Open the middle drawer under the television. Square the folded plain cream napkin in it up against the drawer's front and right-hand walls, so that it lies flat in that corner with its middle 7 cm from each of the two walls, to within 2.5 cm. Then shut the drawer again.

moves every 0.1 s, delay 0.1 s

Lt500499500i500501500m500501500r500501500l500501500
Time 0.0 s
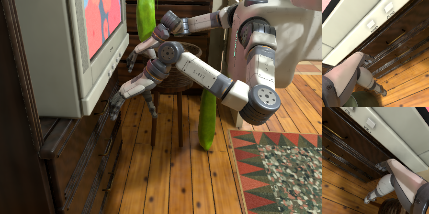C528 R482615542500600500400500507096t515488623i521606624m504606625r487607622l472604602e524585603 L479613446500600500600500493096t515512623i521394624m504394625r487393622l472396602e560591418

R501500502 L501503502500500501500t500489501i500512501m500512500r500512500l500509505
R503499506e503496508 L503508505500500504500i500513501l500508504
R506499510e505491514 L505516510501500508500t500486501i500513500m500512500r500512500
R507498512e506490515 L507525516501500513500t500487500i500512500m500512500r500512500l501511503
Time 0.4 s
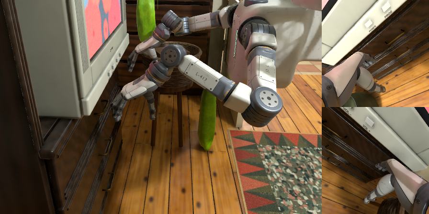C528 R484614544500600500400500507096t515488623i521606624m504606625r487607622l472604602e526583606 L480617449494600500600506493078t515500624i521408625m504406625r487405622l472406607e564595419

R507498513 L506531520501499516500t500487500i500512500m500512500r500512500l500513502
R508499513 L503534523501499518500t500488500i500512500m500512500r500512500l500513501
R507499512 L496536526501500518500t500496500i500505500m500506500r500506500
R506499510 L489537529501500518500t500497500i500504500m500505500r500505500l500501499
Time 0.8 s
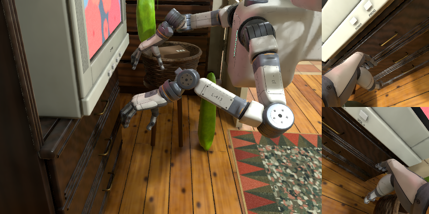C528 R487613549500600500400500507096t515488623i521606624m504606625r487607622l472604602e529581612 L480631459469595502595532494050t515486624i521422625m504420625r488419622l473421610e578611430

R504499507 L483537531501500518500t500497500m500504500r500504500l500500499
L480536532501500518500
L478536533500500518500i500502500m500501500
L477535533500500518500t500492499i500505499m500502499
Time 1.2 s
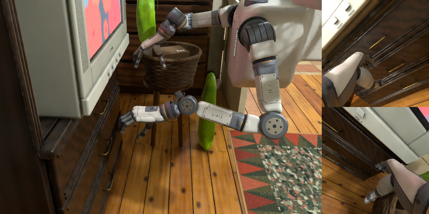C528 R488613551500600500400500507096t515488623i521606624m504606625r487607622l472604602e530581614 L471646473444583504583556495045t515484624i521424625m504423625r488423622l473421609e583626452

L477534531501500517500t500497500i500502500m500501500l500500501
L478534528501500516500t500501500i500499500
L481528522500500512500t500503500m500499500
L486518513500500507500t500502500
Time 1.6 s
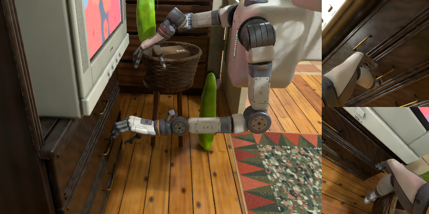C528 R488613551500600500400500507096t515488623i521606624m504606625r487607622l472604602e530581613 L462660485427569505569573495042t515482624i521425625m504424625r488423622l473421610e578631474

L492509504
L497504501
hold
hold
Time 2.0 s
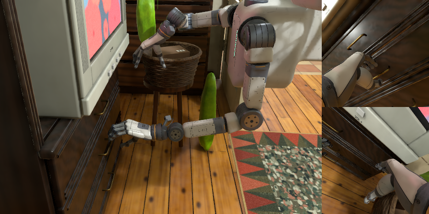C528 R488613551500600500400500507096t515488623i521606624m504606625r487607622l472604602e530581614 L459663487426567505567574495043t515482624i521424625m504423625r488423622l473421610e575632477

hold
L499500500t500499500i500501500m500501500r500501500
L495503500t500495500i500504500m500504500r500505500l500503500
L489506501r500505500
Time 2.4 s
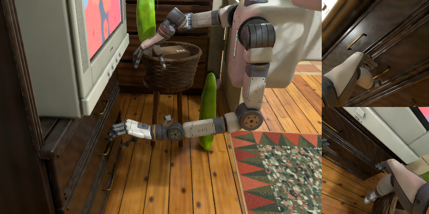C528 R488613551500600500400500507096t515488623i521606624m504606625r487607622l472604602e530581613 L459663487426567505567574495041t515481624i521426625m504425625r488425622l473422610e574632477

L486509502t500496500i500504500m500504500r500505500l500503500
L485511502t500496500i500504500m500504500r500505500l500503500
L487511501i500504500m500504500r500505500l500503500
L490509500t500496500i500504500m500504500r500505500l500504500
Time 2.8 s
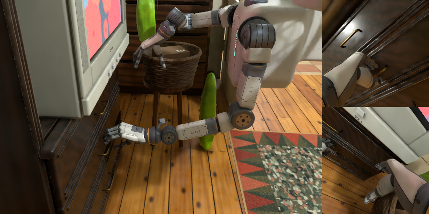C528 R488613551500600500400500507096t515488623i521606624m504606625r487607622l472604602e530581613 L453667488426567505567574495030t515476624i521431625m504430625r488432622l473426610e566631479

L493506500t500496500i500504500m500504500r500505500l500504500
L495504500t500496500i500504500m500503501r500505500l500504500
L495503501t500496500i500504500m500502501r500505500l500505500
L496504501t500496500i500504500m500502502r500505500l500505500
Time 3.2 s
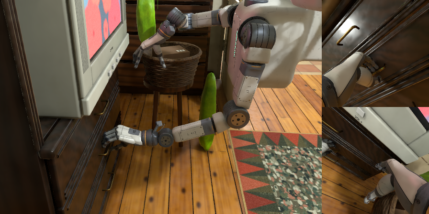C528 R488613551500600500400500507096t515488623i521606624m504606625r487607622l472604602e530581613 L451669488425566505566575495019t515471624i521436625m504440624r488438622l472431610e564631479

L496504500t500496500i500504500m500501502r500505500l500506500
L496502500t500496500i500505500m500502502r500505500l500506500
L497501500t500496500i500505500m500502501r500505500l500506500
L498502500t500496500i500505500m500502501r500505500l500506500
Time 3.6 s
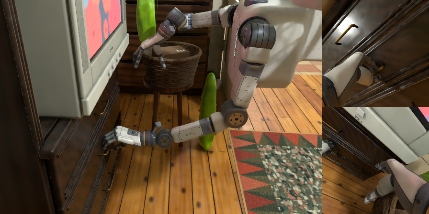C528 R488613551500600500400500507096t515488623i521606624m504606625r487607622l472604602e530581613 L450670488426567505566575495008t516467624i521441625m504446624r488444622l472439610e562631480

Lt499495500i500505500m500503501r500505500l500506500
Lt499495500i500505500m500503501l500506500
Lt500495500i500505500l500505499
L500499500t500495500i500504500
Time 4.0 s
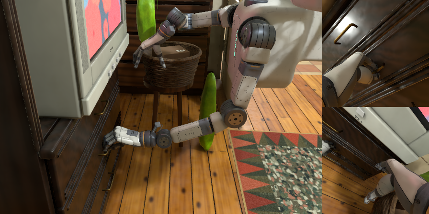C528 R488613551500600500400500507096t515488623i521606624m504606625r487607622l472604602e530581613 L449670488426567505567574495000t515461624i521447626m504449625r488449622l472445610e562631480

L501499500t500497499i500502499
L502500500t501487495i499507497m500504498r500504500l501501500
L504500500t503476489i499513494m500507497
L507500500t504470485i499516493m500508496l501502499
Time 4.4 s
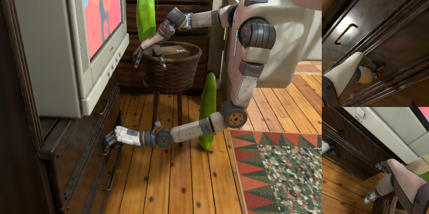C528 R488613551500600500400500507096t515488623i521606624m504606625r487607622l472604602e530581613 L450670488426567505567574495000t515458624i521449625m504451625r487451622l472444610e563631479

L511499499t504472486r501505498l501504499
L517499499r501506497
L526500498l502504499
L534500498m501507496l502505498
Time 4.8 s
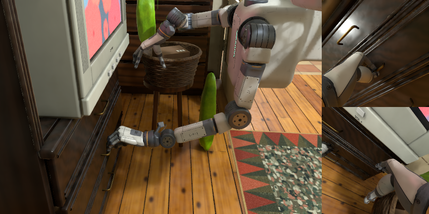C528 R488613551500600500400500507096t515488623i521606624m504606625r487607622l472604602e530581613 L456670488426567505567574494000t514457623i517448625m503452624r487451622l471444610e569632479

L542500497
L548500497i503517492l501504499
L552500497l501503499
L552500497
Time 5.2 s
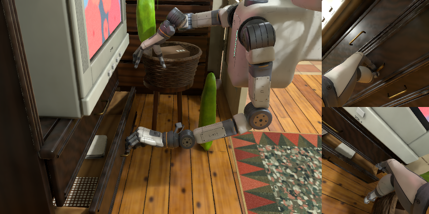C528 R488613551500600500400500507096t515488623i521606624m504606625r487607622l472604602e530581613 L476670486426567505567574494000t514457623i519449625m503453624r487452622l471444610e588630478

L553500497l501504499
L554500497
L553500498501500500500
L551500498l502504499e538479496
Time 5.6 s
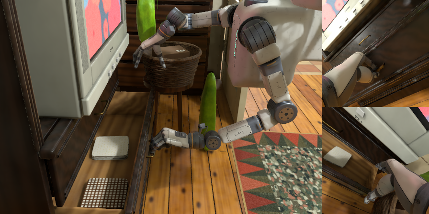C528 R488613551500600500400500507096t515488623i521606624m504606625r487607622l472604602e530581613 L499670484426567505567574494000t514457623i519449625m503453624r487452622l471444610e607623477

L547500498
R500500500 L543500498
L531500499
L518500499
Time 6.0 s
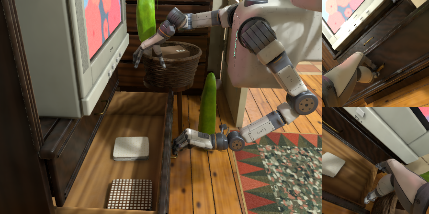C528 R488613551500600500400500507096t515488623i521606624m504606625r487607622l472604602e530581613 L516670483426567505567574494000t514457623i519449625m503453624r487452622l472445610e619615476

L508500500r501504498
hold
Ll502505498
hold
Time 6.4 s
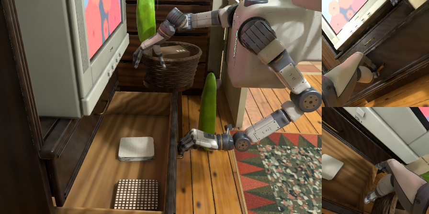C528 R488613551500600500400500507096t515488623i521606624m504606625r487607622l472604602e530581613 L518670483426567505567574494000t514457623i519449625m503453624r487452622l472445610e620614476

Lt504479490i500513495m501504498r501503499l502503499
L501499500t501493497i500504498m501501499r500501500l501501500
L503497500t500501500i500499500m500499500r500499500l500499500
L504495499t500503500i500496500m499497500r500497499l500498500
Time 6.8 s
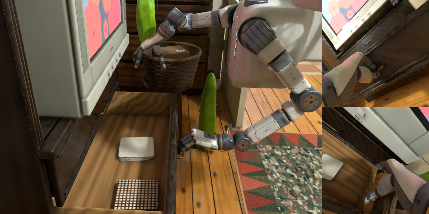C528 R488613551500600500400500507096t515488623i521606624m504606625r487607622l472604602e530581613 L519670483426567505567574495000t514459624i519448625m503452624r487451623l472444610e620613476

L506493498500500500500t500504500i500495500m499495500r500498498l500498500
L508490497500501500500t500517500i500487500m499481501r499481499l500484499
L511487495500502499500t501528499i501477500m501466499r501466498l500479500
L513482492500504497500t502545496i501470501m501463499r502458497l501466497
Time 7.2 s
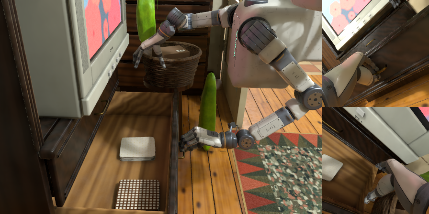C528 R488613551500600500400500507096t515488623i521606624m504606625r487607622l472604602e530581613 L522666482427568507567574494027t514475624i519435625m502433625r486432622l472430610e624609474

L513481490500505496500t501535499i501462500m502467501r502462499l500471496
L510484491500504497500t500519500i501473499m501478500r501479500l500481495
L505489494499503498500t500504501m501487500l500490495
L502492496499502498500t500501500i501497499l500494497
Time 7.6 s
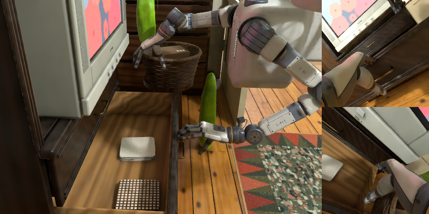C528 R488613551500600500400500507096t515488623i521606624m504606625r487607622l472604602e530581614 L527659478431571511571570489095t515509624i520400626m504398625r488396621l472402606e629601466

L502492496500502498500
L503492496500503499500t500501500
L503492496500503499500
L503492495500502498500
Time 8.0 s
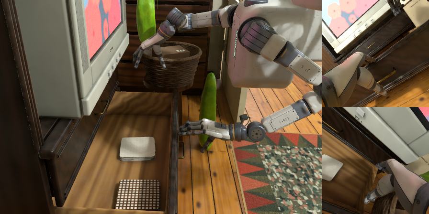C528 R488613551500600500400500507096t515488623i521606624m504606625r487607622l472604602e530581613 L528655476433573513572568486096t515511624i521399626m504396625r488396621l472397603e630598461

L501491496500502499500e502493495
L500488497500503501500e505497511
L501490497500503500500e507502530
L502492494499503495500e505501524
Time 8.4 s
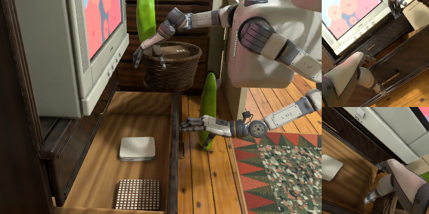C528 R488613551500600500400500507096t515488623i521606624m504606625r487607622l472604602e530581614 L529651475434574516572568483096t515510624i521399626m504396625r488396621l472397603e632596465

L498484491499506493500e502497503
L493476489499509493500e499497487
L488475489498509492500e494497472
L479477491498508491500e485495448
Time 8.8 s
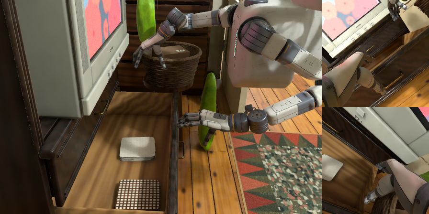C528 R488613551500600500400500507096t515488623i521606624m504606625r487607622l472604602e530581614 L526642470445581520576559472096t515510624i521399626m504396625r488396621l472397603e631595461

L473478494498508491500e474492434
L469479498498509492500e464496438
L466483501498508493500e459511458
L463486501497507492500e454523471
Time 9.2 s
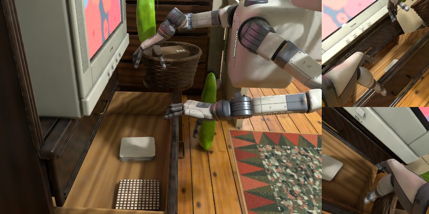C528 R488613551500600500400500507096t515488623i521606624m504606625r487607622l472604602e530581614 L513634470458588523578548460096t515510624i521399626m504396625r488396621l472397603e616595436

L463491502496506491500e446520472
L459496507494507489500
L459502510493507489500
L463508510494505490500
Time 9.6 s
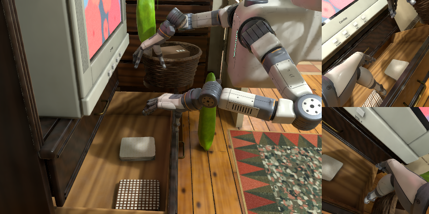C528 R488613551500600500400500507096t515488623i521606624m504606625r487607622l472604602e530581613 L497633472475595519579531448096t515510624i521399626m504396625r488396621l472397603e588600423

L469515510494504491500
L472521511494504492500e455515508
L471531513495504492500e460535527
L471539517496505492500e463537535
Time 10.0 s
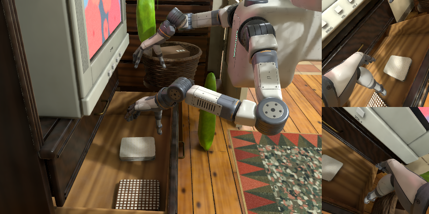C528 R488613551500600500400500507096t515488623i521606624m504606625r487607622l472604602e530581613 L484642476489599510579515441096t515510624i521399626m504396625r488396621l472397603e566606426

L472544517497505493500
L474544515497503494500
L476545514498502494500
L479540512499502495500
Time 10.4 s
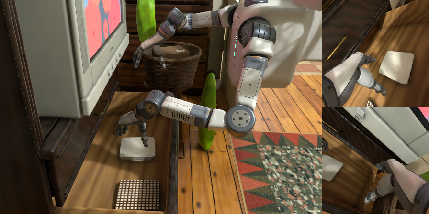C528 R488613551500600500400500507096t515488623i521606624m504606625r487607622l472604602e530581614 L472661482500600505577503436096t515510624i521399626m504396625r488396621l472397603e552615440

L485529509499502497500
L491516506
L497507503
L500503501500500500500
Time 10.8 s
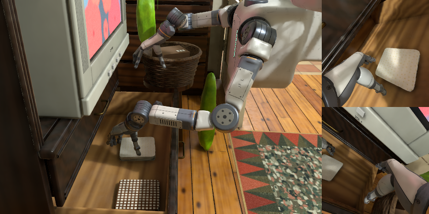C528 R488613551500600500400500507096t515488623i521606624m504606625r487607622l472604602e530581614 L468669485503600504576500435096t515510624i521399626m504396625r488396621l472397603e546617445

L500500501
hold
L499501501
L495504501
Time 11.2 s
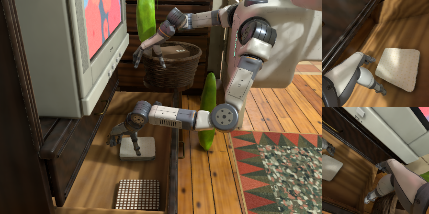C528 R488613551500600500400500507096t515488623i521606624m504606625r487607622l472604602e530581614 L468670485504600504576500435096t515510624i521399626m504396625r488396621l472397603e546617446

L491509501
L490518501
L494523503
L502518508
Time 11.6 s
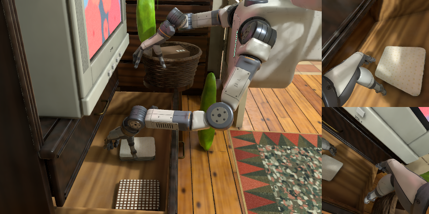C528 R488613551500600500400500507096t515488623i521606624m504606625r487607622l472604602e530581614 L465677486504600504576500435096t515510624i521399626m504396625r488396621l472397603e543617450

L509510515
L511504522
L511501529500501500500
L512501535500502500500
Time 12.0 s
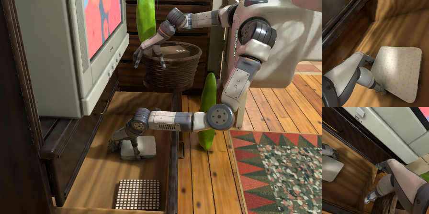C528 R488613551500600500400500507096t515488623i521606624m504606625r487607622l472604602e530581614 L469679495504600504575500434096t515510624i521399626m504396625r488396621l472397603e545620453

L513501539500502500500
L514501543500502500500
L514500542500502500500t500499500
L514500542500502500500
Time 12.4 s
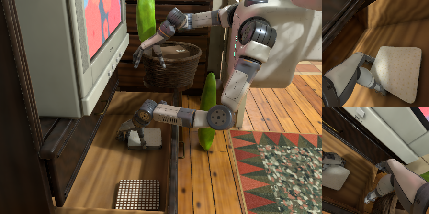C528 R488613551500600500400500507096t515488623i521606624m504606625r487607622l472604602e530581613 L475679512504600503573500432096t515511623i521399626m504396625r488396621l472397603e547624460

L513501542500502500500
L513501541500502500500t501498501
L514501542501502500500
L513501540501502500500
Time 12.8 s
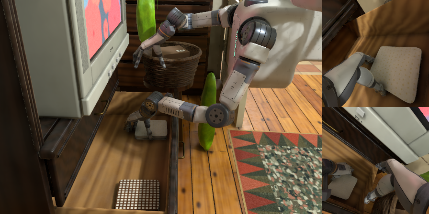C528 R488613551500600500400500507096t515488623i521606624m504606625r487607622l472604602e530581613 L481679531504600504571500430096t514510624i521399626m504396625r488396621l472397603e549627471

L512500537500502500500t502498500i500497499
L509500529
L507501521
L505500515t501501500i500499500
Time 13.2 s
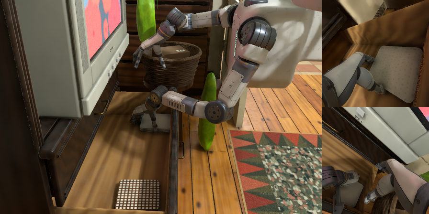C528 R488613551500600500400500507096t515488623i521606624m504606625r487607622l472604602e530581613 L485679543504600503570500429096t515508624i520397625m504396625r488396621l472397603e549627479

L503500510500501500500
L502500505
L501499502t504499501i502500500
L498498499t505498501
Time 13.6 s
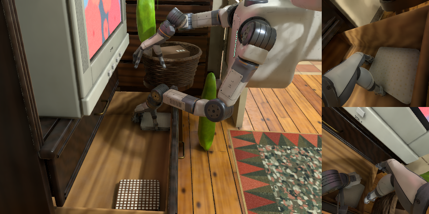C528 R488613551500600500400500507096t515488623i521606624m504606625r487607622l472604602e530581614 L486679546504600503569500428096t512511623i520396625m504396625r488396621l472397603e549627481

L496494497
L495485495t505498501
L496479495
L498480495t500499500i499500500
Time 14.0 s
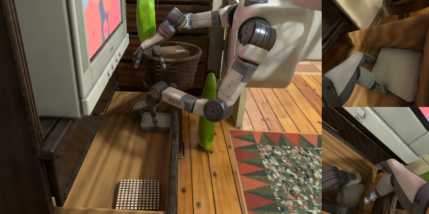C528 R488613551500600500400500507096t515488623i521606624m504606625r487607622l472604602e530581614 L484674544504600504569500428096t518509624i522396625m504396625r488396621l472397603e548627480

L500484496t498500500
L500491498e503501502
Lt498501499
hold
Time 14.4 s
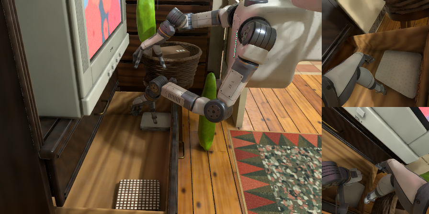C528 R488613551500600500400500507096t515488623i521606624m504606625r487607622l472604602e530581614 L484669543504600504569500428096t516509624i521396625m504396625r488396621l472397603e549627480

Lt499501500
L500498499t499490501i500510501m500509501r500509500l501506503
L501492496501500501500t500484501i500514500m500513500r500513500l501509504
L502485490501499503500t500486500i500512500m500512500r500513500l500509504
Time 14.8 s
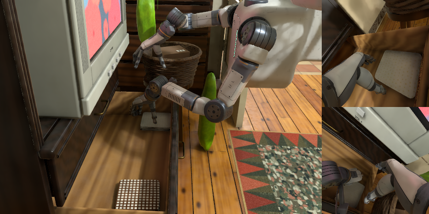C528 R488613551500600500400500507096t515488623i521606624m504606625r487607622l472604602e530581614 L484668542503600504569501428081t515501625i521406626m504404625r488404621l473402606e549627479

L504476479502497506500t500490500i500509500m500512500r500513500l500507503e518506486
L506468470503495510500t500487500i500512500m500512500r500513500l500513502e527507481
L508465466504494513500t500486500i500511500m500512500r500512500l500516501e532506477
L508466465505493515500t500488500i500511500m500512500r500512500e534504475
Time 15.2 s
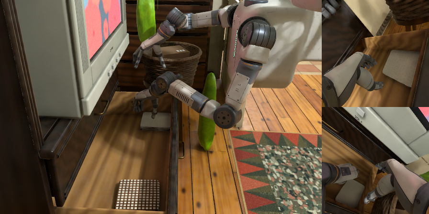C528 R488613551500600500400500507096t515488623i521606624m504606625r487607622l472604602e530581614 L486655531488599509573515433050t515485625i521420626m504419625r488420621l473418609e559630471

L507469466506493515500t500500499i500501500m500501500r500505500e535502476
L507473473506494515500t501492498i500506499m500503499r500505500l500504500e538502491
L507480481504495512500t500498500i500504500m500505500e544504528
L506486484502496509500i500505500m500505500e539503538
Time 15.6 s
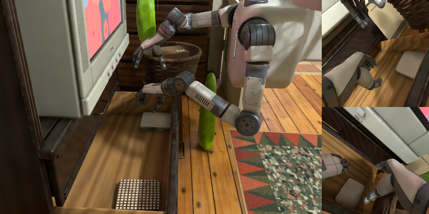C528 R488613551500600500400500507096t515488623i521606624m504606625r487607622l472604602e530581614 L488643519466593515574536443036t516477623i521427625m504425625r488427621l472425609e577631470

L505490485502496508500t500502501i501500500m500501500e528499518
L506488483503495510500t500490498i500506499m500501499
L510485480504494513500t500497500i500502500m500501500
L514484478504493515500t500491498i500505499m500503500
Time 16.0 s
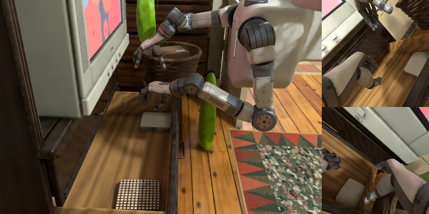C528 R488613551500600500400500507096t515488623i521606624m504606625r487607622l472604602e530581613 L491637511451586516571550450028t515473623i521431625m504428625r488428621l473426609e591629472

L516485478504493516500t500505501i500497501m500501501
L518486478504493516500e544479494
L520488478504492516500e543475494
L523490477503491517500i500499500e539470481
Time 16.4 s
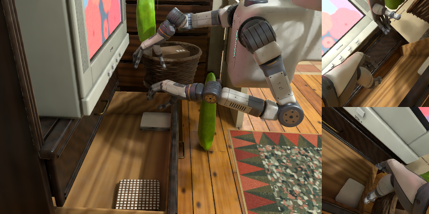C528 R488613551500600500400500507096t515488623i521606624m504606625r487607622l472604602e530581614 L498630501430570515561569461033t515477624i521429626m504429625r488428621l473426609e610620468

L526494477503492517500e531466462
L531500477504491515500e521462450
L538507478504491513500e511461450
L542518477504490509500e502465456
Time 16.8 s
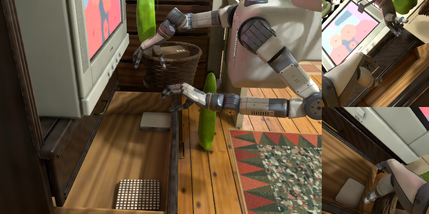C528 R488613551500600500400500507096t515488623i521606624m504606625r487607622l472604602e530581614 L511629490415552507548583473034t515478624i521428626m504429626r488428621l473426609e619604449

L542526484505493504500e495476467
L538534488505494499500e490488476
L530541491506495494500e491499488
L521545493507496490500
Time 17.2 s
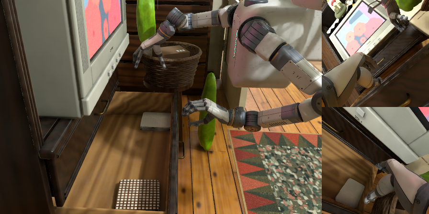C528 R488613551500600500400500507096t515488623i521606624m504606625r487607622l472604602e530581614 L527642484414552503550585484034t515478624i521428626m504429626r488428621l473426609e616598438

L511547495507496487500
L500543497506497487500
L491536499505498490500
L486527500503499494500
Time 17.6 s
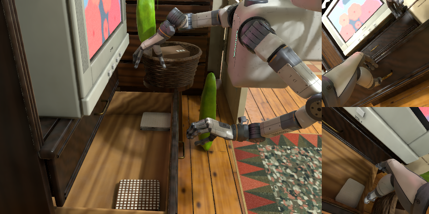C528 R488613551500600500400500507096t515488623i521606624m504606625r487607622l472604602e530581614 L528661482424565505565576494034t515478624i521428626m504429626r488428621l473426609e614604441

L484520501
L485515501
L487511500
L492507500
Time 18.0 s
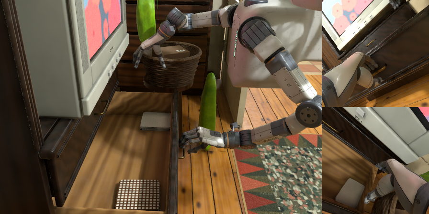C528 R488613551500600500400500507096t515488623i521606624m504606625r487607622l472604602e530581614 L522668483426566505566575495034t515478624i521428626m504429626r488428621l473426609e609610443

hold
hold
L498500500t500495500i500506500m500504500r500504500l500505500
Lm500505500
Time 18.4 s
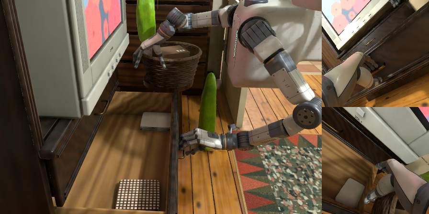C528 R488613551500600500400500507096t515488623i521606624m504606625r487607622l472604602e530581614 L521669483425566505566575495032t515477624i521430626m504431625r488429621l472427609e609610444

L498500500t500495500i500506500m500505500r500504500l500505500
L498500500t500496500i500506500m500505500r500504500l500505500
L498500500t500496500i500506500m500505500r500504500l500505500
L498500500t500496500i500506500m500505500r500504500l500505500
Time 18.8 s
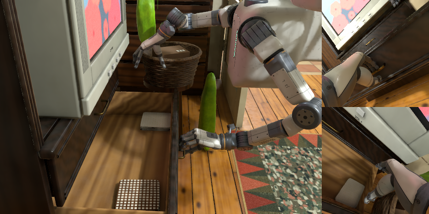C528 R488613551500600500400500507096t515488623i521606624m504606625r487607622l472604602e530581614 L521669483426567505566575495018t515471624i521438626m504438625r488434621l472434609e608611444

L498500500t500496500i500507500m500505500r500504500l500505500
L496500501t500496500i500506500m500505500r499504500l500505500e502501504
L492500501t499496500i500507499m500505500r499504500l500505500
L487500501t499496500i500506499m500504500r500504500l500505500
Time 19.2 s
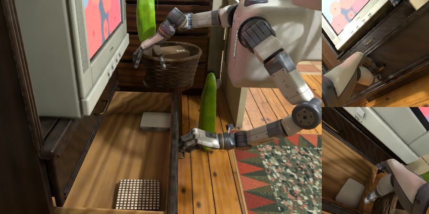C528 R488613551500600500400500507096t515488623i521606624m504606625r487607622l472604602e530581614 L519669483426567505566575495005t515466624i521446626m504446624r487439621l472440609e608611445

L475500501t500496500m500503501r500505500l500505500
L463500502t500495500i500502500r500505500l500505500
L454500502t500495500r500504500l500504500
L449500502t501490496i499504498m500499500r500509500l500506500
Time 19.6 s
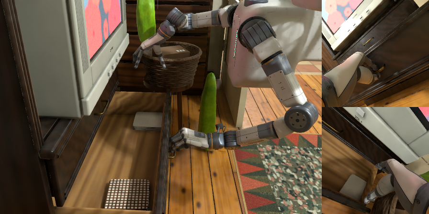C528 R488613551500600500400500507096t515488623i521606624m504606625r487607622l472604602e530581614 L505669484426567505566575495000t515463625i521449625m505452624r487445621l472446609e601617448

L447499502t502479491i499510495m500501499e471521515
L447498502t504471485i499515493m500504497
L447498502
L448497502l501502499
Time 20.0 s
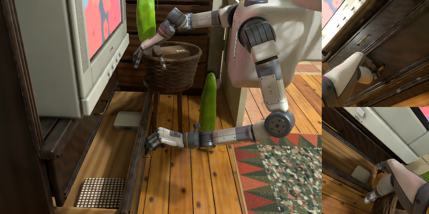C528 R488613551500600500400500507096t515488623i521606624m504606625r487607622l472604602e530581614 L483670486426567505567574495000t514459623i517450624m504453622r487453621l472449610e587626454

L447497502i502515493
L450497502m500503499
L455496501e463504514
L463496501e469502512
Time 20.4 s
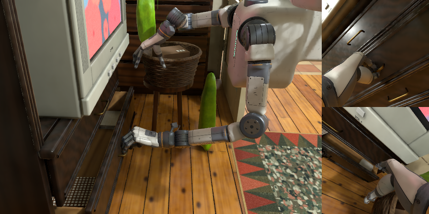C528 R488613551500600500400500507096t515488623i521606624m504606625r487607622l472604602e530581613 L462670487426567505567574495000t515459623i522452624m504453623r487453621l472449609e570629459

L471496501t504473487
L478496500
L484496500
L489496500
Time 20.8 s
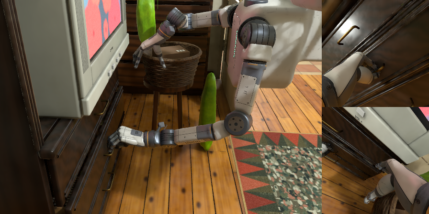C528 R488613551500600500400500507096t515488623i521606624m504606625r487607622l472604602e530581613 L451670488426567506567574495000t515459623i522452624m504454623r487453621l472449610e560628461

hold
L501498500r501504498
hold
hold
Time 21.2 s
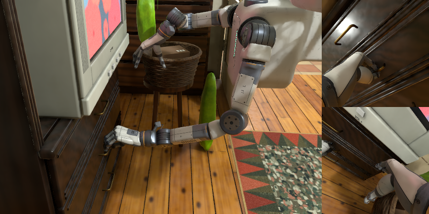C528 R488613551500600500400500507096t515488623i521606624m504606625r487607622l472604602e530581613 L450670488426567505566575494000t515459623i522452624m504454623r488454621l472448610e558628462

Lt503478491i497510496r500501499l501503499
L503497499t501492498i499503499m500501500r500501500l500501500
L504497499t500501500i501499500m500499500r500499500l500499500
L504497499t500502499i502497499m500496500r500497500l500498500
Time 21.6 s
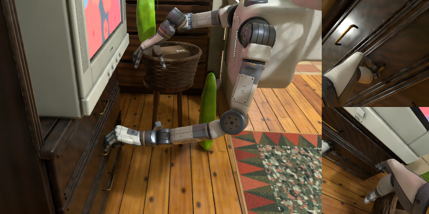C528 R488613551500600500400500507096t515488623i521606624m504606625r487607622l472604602e530581614 L450669488426567505566575495000t515462624i522451625m504454623r487453621l472448610e559628461

L506496500t500503499i501495500m500494501r500495500l500496500
L510495500t500514499i501483501m499479501r500475499l500481500
L515492500500500499500t500529499i501473502m499465501r499464499l501476500
L520490500t501532498i500476501m500466500r501470499l500473500
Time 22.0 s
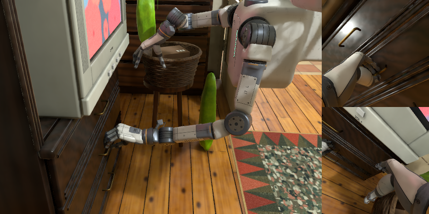C528 R488613551500600500400500507096t515488623i521606624m504606625r487607622l472604602e530581614 L454666487426567505566575495029t515478624i523435626m503432624r487430622l472431610e564629462

L530486500t500516500i498479500m501481501r501486500l500484499
L540482499t500502500m501495500r501495500l501492499
L546482497l501496499
L547484498r500499500
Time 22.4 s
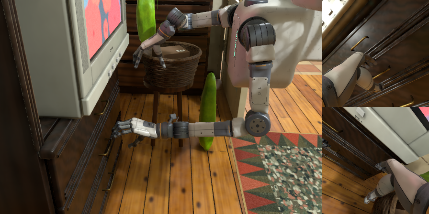C528 R488613551500600500400500507096t515488623i521606624m504606625r487607622l472604602e530581614 L470659486426567505567574495063t515493624i522415626m504414625r487414621l473414610e584629464

L537488499
L523494500
L512498500
hold
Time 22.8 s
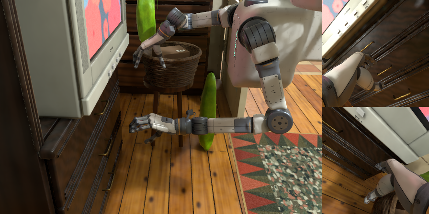C528 R488613551500600500400500507096t515488623i521606624m504606625r487607622l472604602e530581614 L481655486426567505567574495063t515492624i522415626m504414625r487414621l473412609e595626462

L500500500m500500501
hold
hold
hold
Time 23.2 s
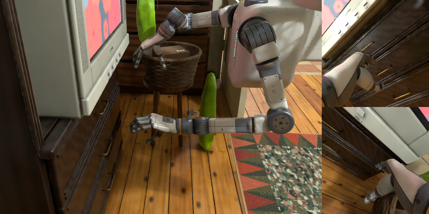C528 R488613551500600500400500507096t515488623i521606624m504606625r487607622l472604602e530581614 L481655486426567505567574495063t515492624i522415626m504414626r487414621l473412609e595626462

hold
hold
hold
hold
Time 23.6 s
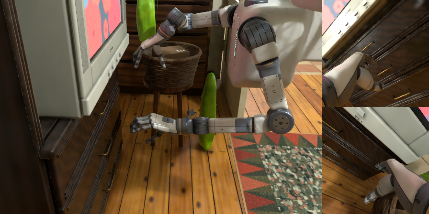C528 R488613551500600500400500507096t515488623i521606624m504606625r487607622l472604602e530581614 L481655486426567505567574495063t515492624i522415626m504414626r487414621l473412609e595626462

hold
hold
hold
hold
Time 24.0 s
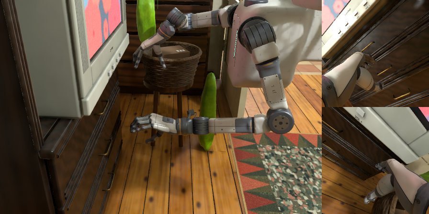C528 R488613551500600500400500507096t515488623i521606624m504606625r487607622l472604602e530581614 L481655486426567505567574495063t515492624i522415626m504414626r487414621l473412609e595626462

hold
hold
hold
hold
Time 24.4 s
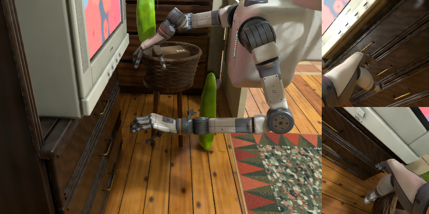C528 R488613551500600500400500507096t515488623i521606624m504606625r487607622l472604602e530581614 L481655486426567505567574495063t515492624i522415626m504414626r487414621l473412609e595626462

done
